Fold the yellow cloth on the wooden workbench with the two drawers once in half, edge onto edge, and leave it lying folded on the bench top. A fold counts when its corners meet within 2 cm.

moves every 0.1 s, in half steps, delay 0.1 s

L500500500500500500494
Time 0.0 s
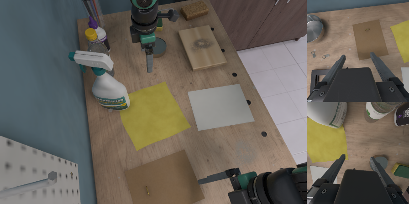C565 R495637348500600500475500597080e538532353 L535636241454588488475500597080e616554262

R493510502503502511500 L499500513496512499500
R483520506509506528497 L497502530487532496488
R486526509514508543500 L496504548481552493500
R496522510518510553495 L496506560477564492494
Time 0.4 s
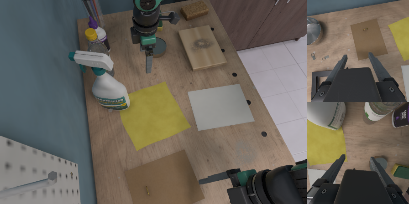C565 R494638348493600502477496597080e542536353 L534636243454588489483503599068e616554262

R510508507520512557500 L497506564476568494500
R524494501519512562500 L499506565476570494494
R535476492514508563500 L502506565476570494500
R545460482507502565495 L503506564476570494494
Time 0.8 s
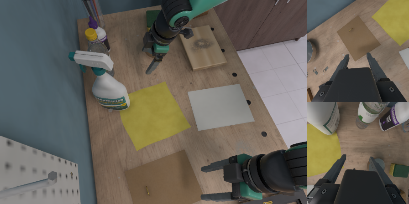C565 R495640349465593514486480597075e563549352 L534637253454589494519516597056e616554262

R550444470500496564500 L504506565476570496500
R557432460490490562500 L507504565476570496494
R560422449483482558500 L509504563476570496500
R562414438477476556496 L512504563476570496494
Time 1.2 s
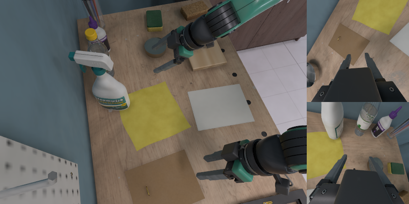C565 R503632345437576514492476597070e588554357 L534638263455589499553527580044e616554262

R565406426472470550500 L513506562476570499500
R566402419467466543500 L514506560476570499494
R566398411464460538500 L516506559476570499500
R565398405461458532500 L517504560476570499500
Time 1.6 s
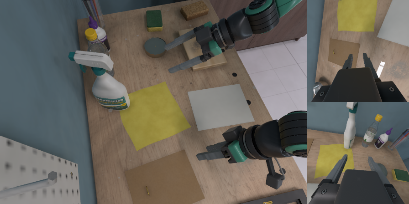C565 R513618335419558493483487598066e605552368 L536639272457590504578535552032e616554262

R553416418468464525500 L514504549482556499500
R535446445478476515497 L511502532489536500500
R516474471489486506497
hold
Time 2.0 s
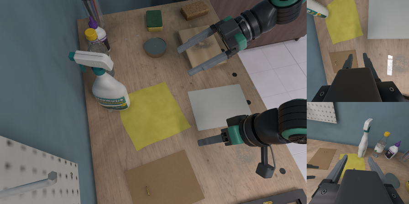C565 R521606324415545472468499595065e611549378 L538639279458591507589539525032e616554262

hold
hold
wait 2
B501499501
B506493506
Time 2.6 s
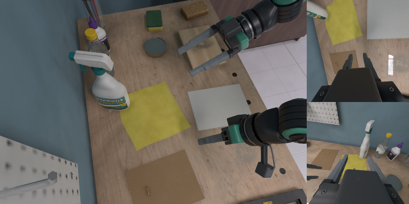C565 R521605323416544469465500594063e612548379 L539639279458591507589539523032e616554262

B515482514
B526469524
B534460532
B540454537
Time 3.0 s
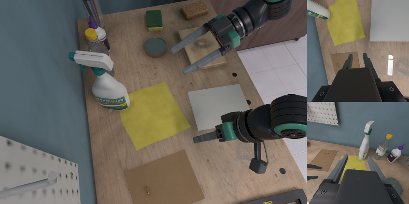C565 R517605324417544467463500593063e603548384 L535639281458591506589539525032e612554267

R500500500 B541453539
B539455537
B533461532
B524471523
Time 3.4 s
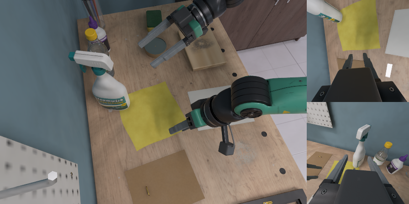C565 R493605329421544458453500588063e576548397 L516639288458591502585539535032e596554281

B514484513
hold
hold
hold
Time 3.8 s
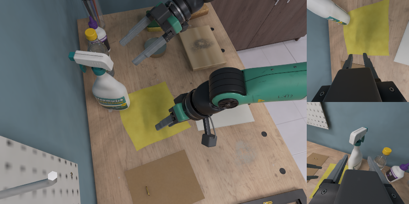C565 R484605330423544454449500586063e563548401 L509639290458591500584539539032e588554287

hold
hold
hold
R500504500 L500504500
R500516500e500516500 L500516500e500516500
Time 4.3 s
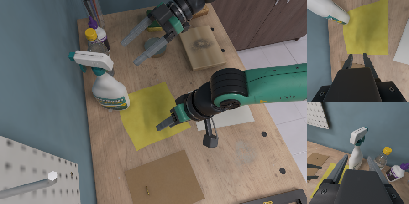C565 R485605329423544454449500586063e564548401 L509639290458591500584539538032e589554287

R500530500e500530500 L500530500e500530500
R500538500e501540502 L500538500e502540499
R500530500e501534502 L500530500e502534499
R500518500 L500518500
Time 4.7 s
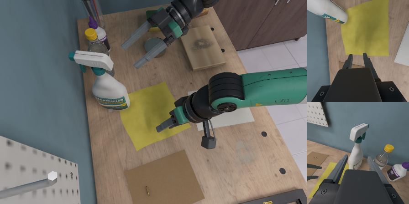C565 R484609330423544454449500586063e563552401 L509643290458591500584539538032e589557287

hold
hold
hold
hold
R478502484 L500518500505500489500
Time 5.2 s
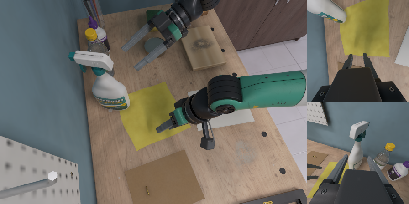C565 R484611330423544454449500586063e563554401 L509645290458591500584539538032e589560287

R454506467 L499536498509500479500
R430506452 L498550497514500468500
R421506446 L498554497517500465500
R421506449 L500552500517500463500
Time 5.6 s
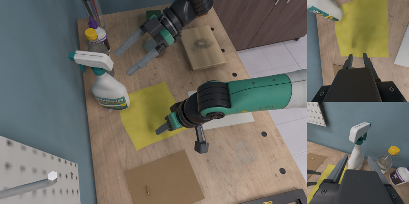C565 R478612325423544454449500586063e562556396 L509650290467594504587528540032e583560287

R422504451500500500493 L500548500517500463500
R435504461 L500540500515500467500
R449502471500500500491 L500530500513500471500
R469500481 L503522500509500479500
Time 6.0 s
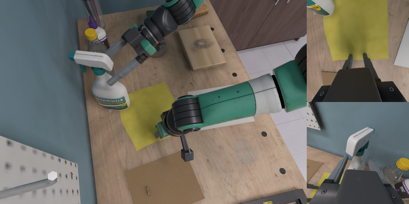C565 R466612318423544454449500586055e555559385 L509657290485598512591508542032e565556285

R483500490500500500491 Le383438486
L506508501
R497500500500500500491
R500500500
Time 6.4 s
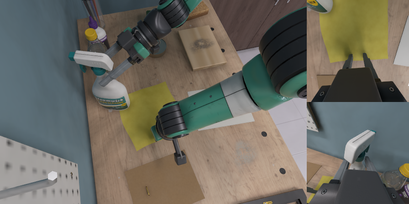C565 R463612316423544454449500586038e552559382 L508659290493599516591500542032e546547283

R500500500500500500491
hold
R501500502500500500491
hold
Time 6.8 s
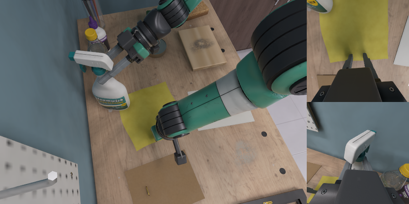C565 R463612316423544454449500586030e552559382 L508659290493599515591500542032e542544283

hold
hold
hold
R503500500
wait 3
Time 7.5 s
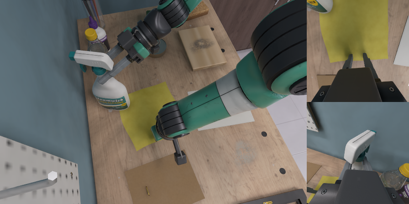C565 R463612316423544454449500586030e552559382 L508659290493599515591500542032e542544283

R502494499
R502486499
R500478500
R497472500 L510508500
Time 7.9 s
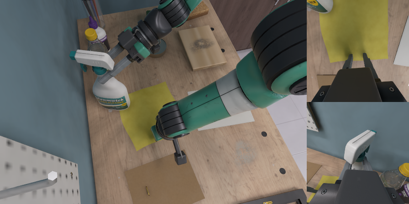C565 R464612316423544454449500586030e552559383 L508659290493599515591500542032e542544283

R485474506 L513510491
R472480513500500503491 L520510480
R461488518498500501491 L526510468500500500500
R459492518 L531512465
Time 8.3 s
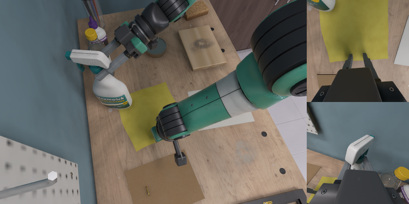C565 R461609317423544454449500586033e553559383 L508659289492598516591500542032e542544282

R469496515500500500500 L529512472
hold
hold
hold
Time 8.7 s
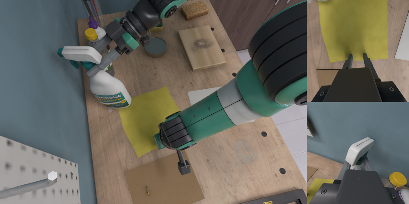C565 R457608319423544454449500586035e551560381 L510659285492598516591501542032e540542279

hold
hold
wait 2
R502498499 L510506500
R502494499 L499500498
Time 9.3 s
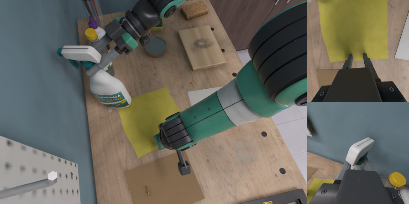C565 R456608319423544454449500586034e551560381 L510659284492598516591501542032e540542278

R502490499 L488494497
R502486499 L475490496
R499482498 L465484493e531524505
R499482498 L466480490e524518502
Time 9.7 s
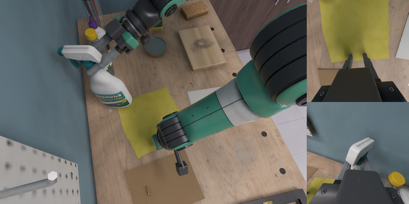C565 R457607319423544455449500586034e552560381 L508658284493598516591500542032e541543279

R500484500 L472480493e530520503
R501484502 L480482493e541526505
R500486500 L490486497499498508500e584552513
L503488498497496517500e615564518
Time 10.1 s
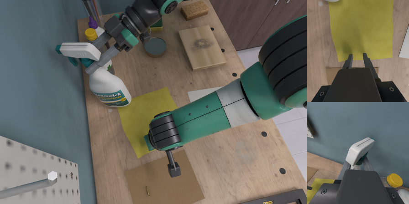C565 R457605319423544454449500586034e552559381 L504655283493599516591500542032e545546279

L512488499496494525500
L516484498495492531500
R500496500 L518472501495488541500
R500496500499500498500 L524460505493486548500
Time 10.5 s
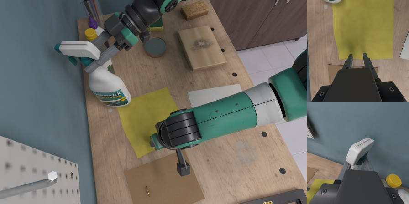C565 R457604319422544454449499586034e552559382 L505653282481597513589512545032e562555282

L529448509494484554500
L525448511495486548500
L516460508498490534500
hold
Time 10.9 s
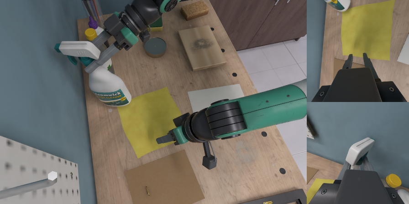C565 R457604319423544454449500586034e552559381 L509647283459591508581532550032e586560286

hold
hold
hold
hold
hold
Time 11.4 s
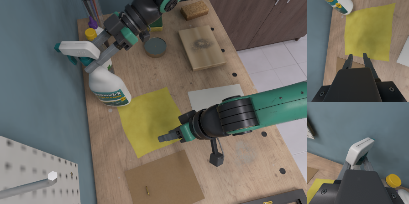C565 R457604320423544454449500586034e552559382 L510644284451587507577539551032e592560287

hold
R499498498
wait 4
R501498502500498503500
R500500503500496507500
R499502506504494512500
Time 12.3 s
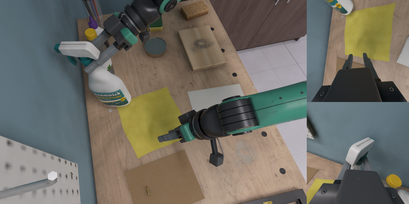C565 R457604319423544454449500586034e552559381 L510644284451587507577539551032e592560287

R500502507506492515500
R500502507507490517500
R501502509505490516500
R502502506503490515500
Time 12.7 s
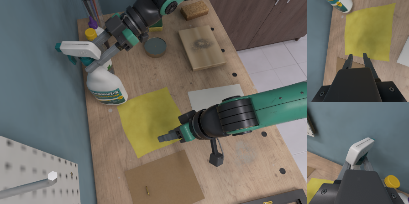C565 R456605320421539452446494584034e553559382 L510644284451587507577539551032e592560287

R500500507504494512500
hold
R498498504
R498498501501498502500
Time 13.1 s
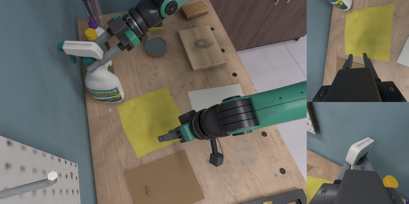C565 R457605321420534450444488582034e553559382 L510644284451587507577539551032e592560287

hold
hold
hold
hold
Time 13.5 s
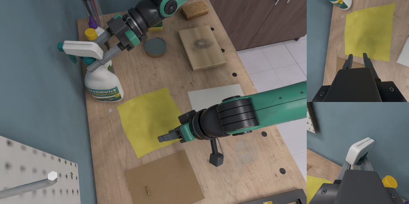C565 R457605321420534450443487581034e553559382 L510644284451587507577539551032e592560287

R497502500498498501500
R496508501
R496514501e490502493 Le500500500
R494514502e490500493
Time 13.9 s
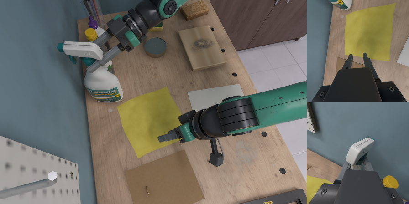C565 R456606321420534450443487581034e553560381 L510644284451587507577539551032e592560287

R497510502e489490491
R495510504
R498508504
hold
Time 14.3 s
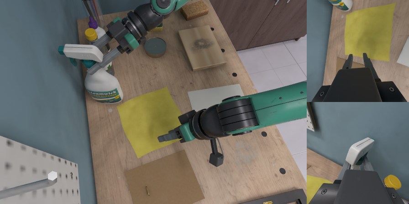C565 R456608321421534449443487581034e552560381 L510644284451587507577539551032e592560287

hold
hold
hold
hold
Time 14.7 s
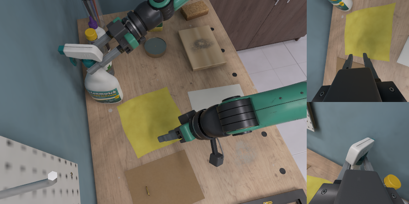C565 R456608321421533449443488581034e552560380 L510644284451587507577539551032e592560287

R498506501503500500532
L500500500
hold
hold
hold
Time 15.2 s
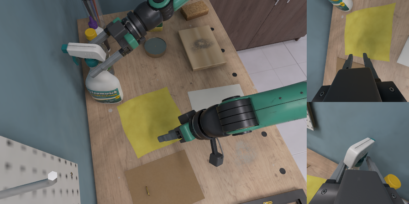C565 R455609322421534449443487581062e552560380 L510644284451587507577539551032e592560287

R502502499
hold
R503502500
R504502502
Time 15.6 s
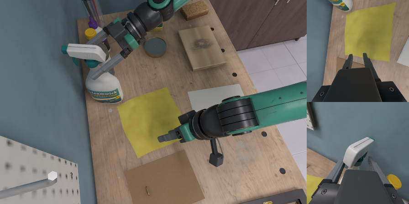C565 R456609321421534449443487581066e551560380 L510644284451587507577539551032e592560287

R514502509
R526502518
R548502532498500501500
R566502543498500501493e562490534 Le500500500
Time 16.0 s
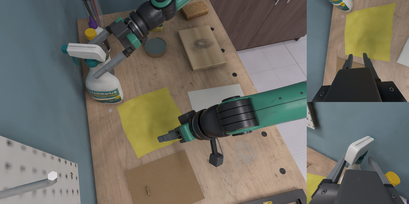C565 R458609323421534449443487581066e553559381 L510644284451587507577539551032e592560287

R565506539501498502500
R547502527 L500498500500502500500
hold
hold
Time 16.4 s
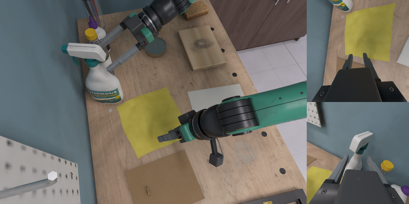C565 R466610328421534449442486580059e561558385 L510644284451587507577539551032e592560287

R502500503
hold
hold
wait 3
R516516498505496496500
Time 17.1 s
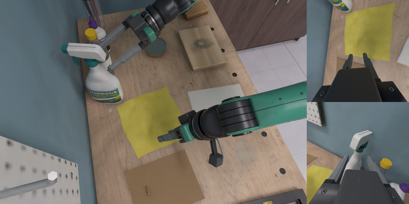C565 R467610329421534449442486580059e562558386 L510644284451587507577539551032e592560287

R530530498510490493500
R545544497515486489496e510496507 Le500500500
R549550496519482489500
R549556496525480490500
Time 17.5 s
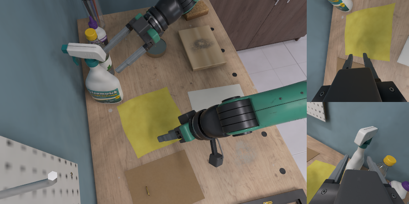C565 R471614328425539447438484577055e562556386 L510644284451587507577539551032e592558287

R555562494533476488496
R555572494543468488500
R555582494552460489495
R554586496560452491500
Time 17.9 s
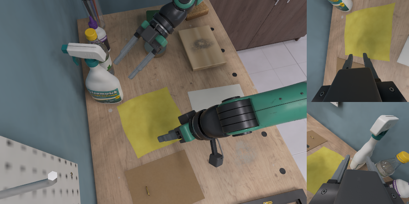C565 R479623327435552445427476564046e564557387 L510644284452587507577539551032e592560287

R549582492562446494495
R542574489562440497500
R536566488559436499495
R531556488557432500500
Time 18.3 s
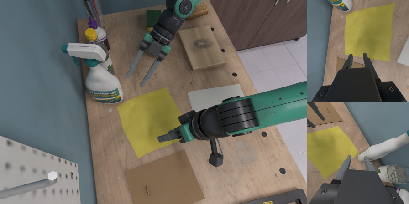C565 R486634326449568448414464536041e560558386 L510644284451587507577539551032e592560287

R527546486552432499496
R522536486547432500500
R517526490536444498500
hold
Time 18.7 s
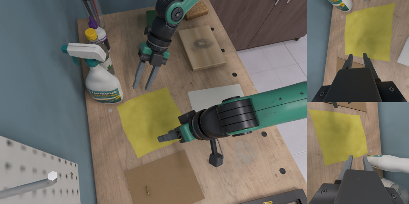C565 R491643323469584455409460488032e553559382 L510644284451587507577539551032e592560287

R505506496512482499500
hold
hold
R500500500
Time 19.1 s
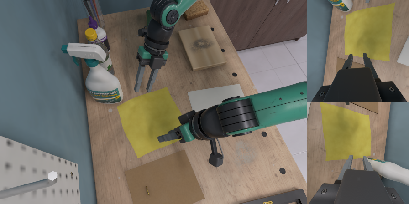C565 R492644323474587458411461474032e550560380 L510644284451587507577539551032e592560287

hold
hold
hold
R501500502
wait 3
R501516502512494496500 L502516499504500492500
R502532503526488491500 L502532499508500484500
R502550503536482481500 L502548499513500473500
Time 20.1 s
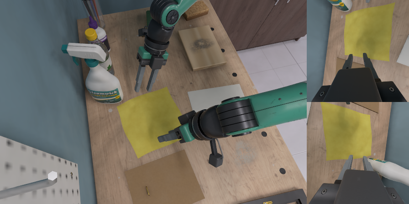C565 R492645323475588460411463473032e550560380 L510645284453588508578537551032e592560287

R500556503538482475500 L499556498517500465500
R500560503534488465500 L500558500519500459500
R498558501528494460500 L500558500521500457500
R500550500522498462500 L500548500519500461500
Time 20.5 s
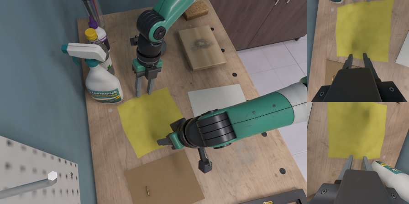C565 R492654324490597476411481460032e539559371 L510654284469594516582519553032e580559285

R500536500515500469500 L502536499515500469500
R502520503510500480500 L503520500509500479500
hold
hold
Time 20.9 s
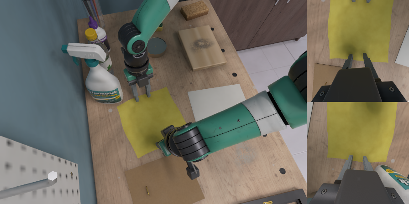C565 R492658323506598484409499459032e521552358 L510658284484596524584501554033e560554279

hold
hold
hold
R506506505500500500490 L506506501498500501490
R508506504500500500490 L506506501498500501490
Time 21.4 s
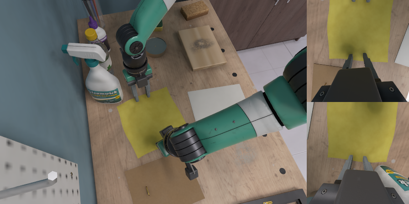C565 R492659323507599485409500458032e518551356 L510658284485596524584500554032e557552279

R508506504500500500490 L506504501498500501490
R509506506500500500492 L510504503500500500491
hold
hold
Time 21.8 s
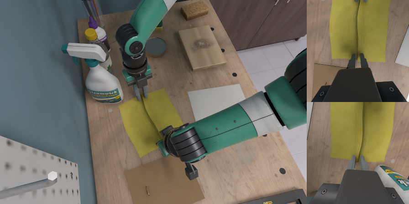C565 R491659323507599484409500458015e518551356 L509658284484596524584500554014e558553279

hold
hold
R509506506500500500493 L507504502499500498495
hold
hold
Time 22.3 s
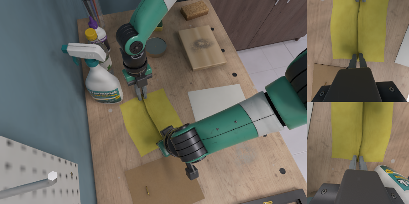C565 R491659323507599484409500458007e519551357 L510658284484596524584500554008e558553279

hold
hold
R508504504500500500495 L506504501500500500495
hold
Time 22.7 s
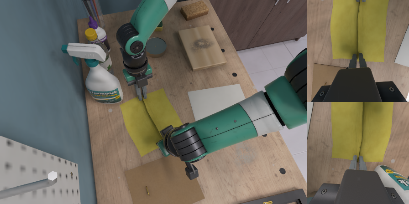C565 R492659323507598484409500458003e519551357 L510658284485596524584500554003e558553279

hold
hold
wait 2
R504496502496500508500 L503494500494502509500
R502484503491500519500 L502484499490504520500
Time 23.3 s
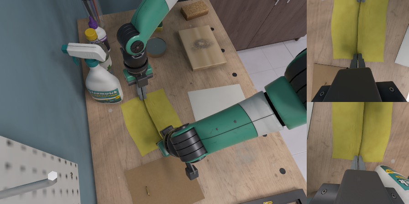C565 R492658323507598484409499458002e520552357 L510658284485596524584500554003e558553279

R498470501485500531500 L499470498484506532500
R494456499484500539500 L495456496481506539500
R486446495482500543500 L487446492478506541500
R481438491480500544500 L480436490475508540500
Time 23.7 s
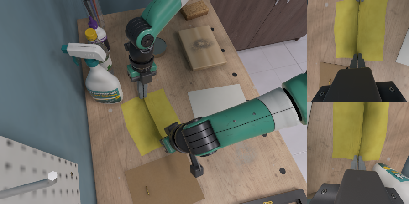C565 R491655323495598479410486459002e532557366 L509655284474595518584514552002e572558283

R475430489480500544500 L475430489471508538500
R468422486479500543500 L468422486468508538500
R461416484479500543500 L463418483466506535500
R460414482481500541500 L459414481465504533500
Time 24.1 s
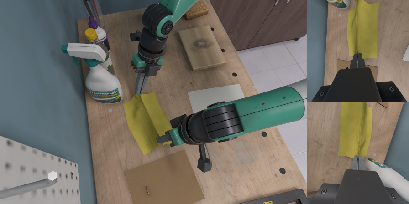C565 R489647322476592470415465461002e545560376 L507646282457590509582534546002e586560286

R464428484485500533500 L463428483470502527500
R476452490 L476452488
R488476494495500511500 L488476494
R496492498 L496492498495500504500
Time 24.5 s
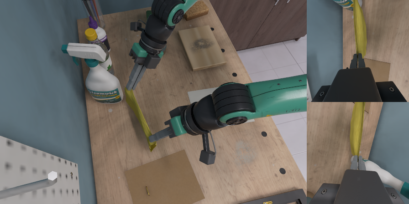C565 R483634319459583462424446465002e550560381 L501634280443582495576554536002e592560287

hold
hold
hold
hold
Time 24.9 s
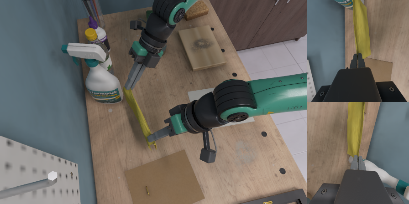C565 R482633319456581461426443466002e551560381 L500632279441580492574558534002e593560287

hold
hold
L500502497
hold
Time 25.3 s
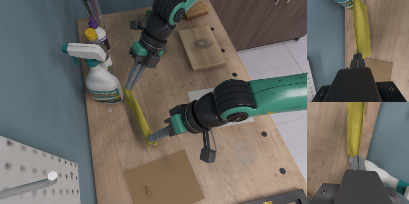C565 R482633319456581461425443466002e551560381 L500632279441580492574558534002e593560287

hold
hold
hold
hold
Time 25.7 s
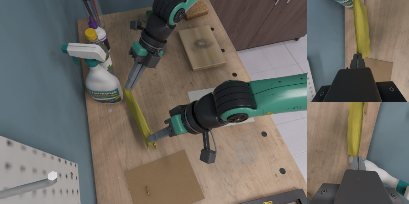C565 R482633319456581461425443466002e551560381 L500632279441580492574558535002e593560287

hold
hold
hold
hold
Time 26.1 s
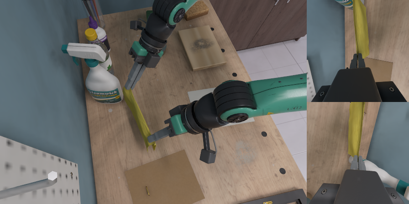C565 R482633319456581461425443466002e551560381 L500633279441580492574558535002e593560287

hold
hold
hold
hold
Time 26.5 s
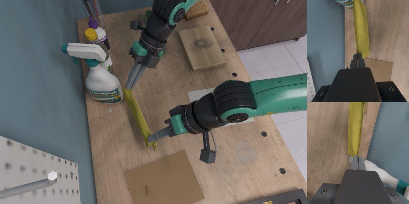C565 R482633319456581461425443466002e551560381 L500633279441580492574558534002e593560287

hold
hold
hold
hold
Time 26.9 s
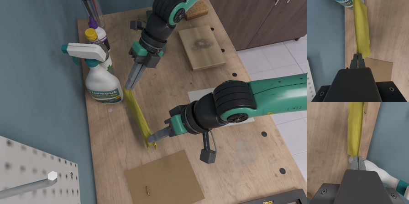C565 R482633319456581461425443466002e551560381 L500633279441580492574558534002e593560287

hold
R513518508 L515516507
R528534514 L529534513
R543548521 L546548519
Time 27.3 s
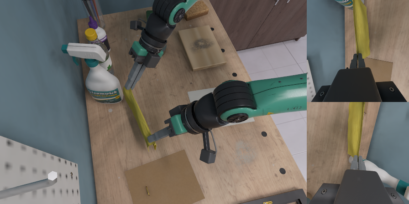C565 R482633319456581461426443466002e551560381 L500633279441580492574558535002e593560287

R552552524498500501500 L552552524
R553550526 L555552524498500501500
R556550526498500504500 L556552526500500503500
R554552527 L555552524498500504500
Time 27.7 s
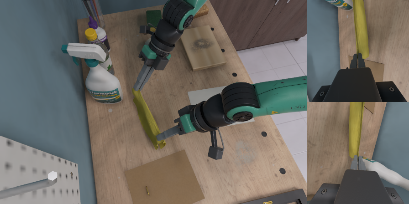C565 R489640322456581460426442466002e553559384 L507640282441580492574558534002e596559287

R553552526499500506500 L555552524
R553554526 L555552524498500504500
R553552526500500503500 L555554524
R555552524 L556554526
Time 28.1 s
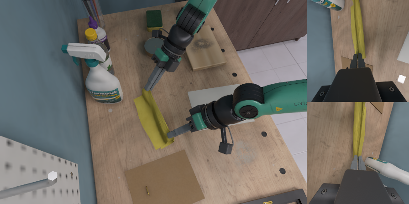C565 R496647326454579460427441466002e554559387 L514647286440579491573559534002e598559285

R555548524 L555550524
R540536518 L541536519
R524520510
hold
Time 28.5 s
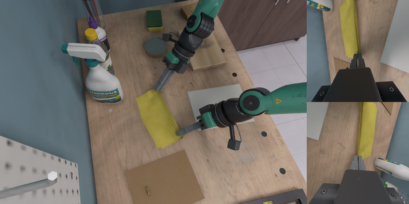C565 R505655329453579460427440466002e552559388 L522655289439578491572560534002e597559284

hold
hold
hold
R500500500498500501500
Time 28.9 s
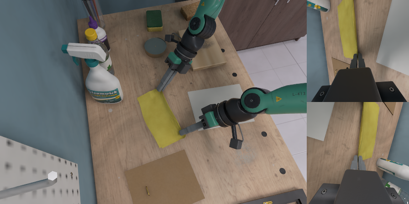C565 R507657330454579460427440466002e552559388 L525657290439579491572560534002e597559283

hold
R497498500498500501510 L499498498500500500510
R494496499500500500508 L496496498500500500508
R493494498500500500518 L492494496500500500518
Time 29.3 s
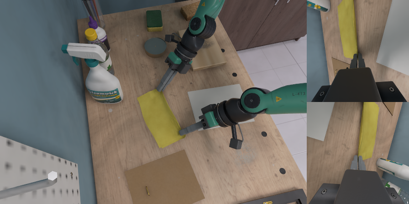C565 R507657330453579459428440467002e552559388 L524657290439579491572560534002e597559283

R490492497 L490492497
R495492496 L493492498
R503494500 L501492502
R511488505 L508486504
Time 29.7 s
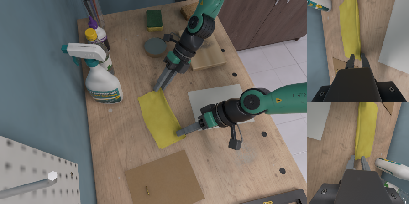C565 R506656330453579459427440467020e552559388 L523656290439579491572560534020e597559284

R519480509500500497500 L520480507500500497500
R524468512502500496506 L524468510502500496506
R523452511504500495500 L523452511504500495500
R516434508505500494518 L518434507502500493518
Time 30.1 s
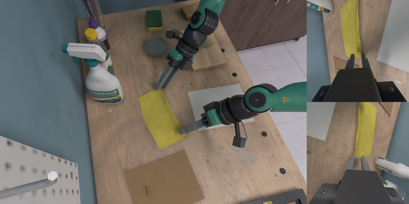C565 R508653331454579460427440467020e553558392 L525653291440579491573559534020e601559282

R507418502504500492500 L508418504504500492500
R500408500505500489512 L500408500505500489514
R495404496503500488500 L493406498506500488500
R494418495505500489500 L493420498
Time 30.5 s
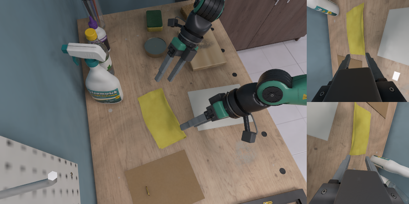C565 R509642332457582462425444465048e557556400 L527642291443582493575556535048e609556279

R495446496 L494446499504502495500
hold
hold
hold
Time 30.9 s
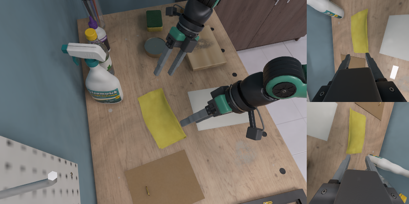C565 R509632331461585463422449464048e561554402 L527632291446584495578552536048e613555280

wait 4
R497500500
hold
hold
hold
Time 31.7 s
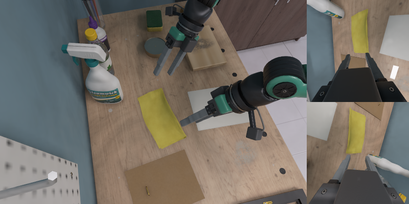C565 R508632331461585463422449464048e561555401 L527632291446584495578552536048e614555280

hold
hold
hold
hold
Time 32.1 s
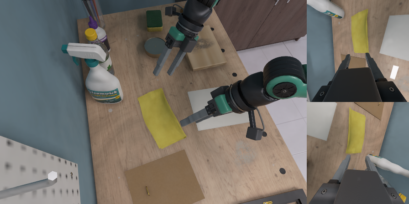C565 R508632331461584463422449464048e561555401 L527632291446584495578552536048e614555280

hold
hold
hold
hold
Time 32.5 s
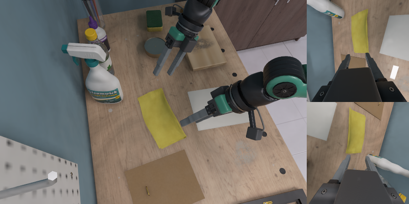C565 R508632331461584463422448464048e561555401 L527632291446584495578552536048e614555280

done
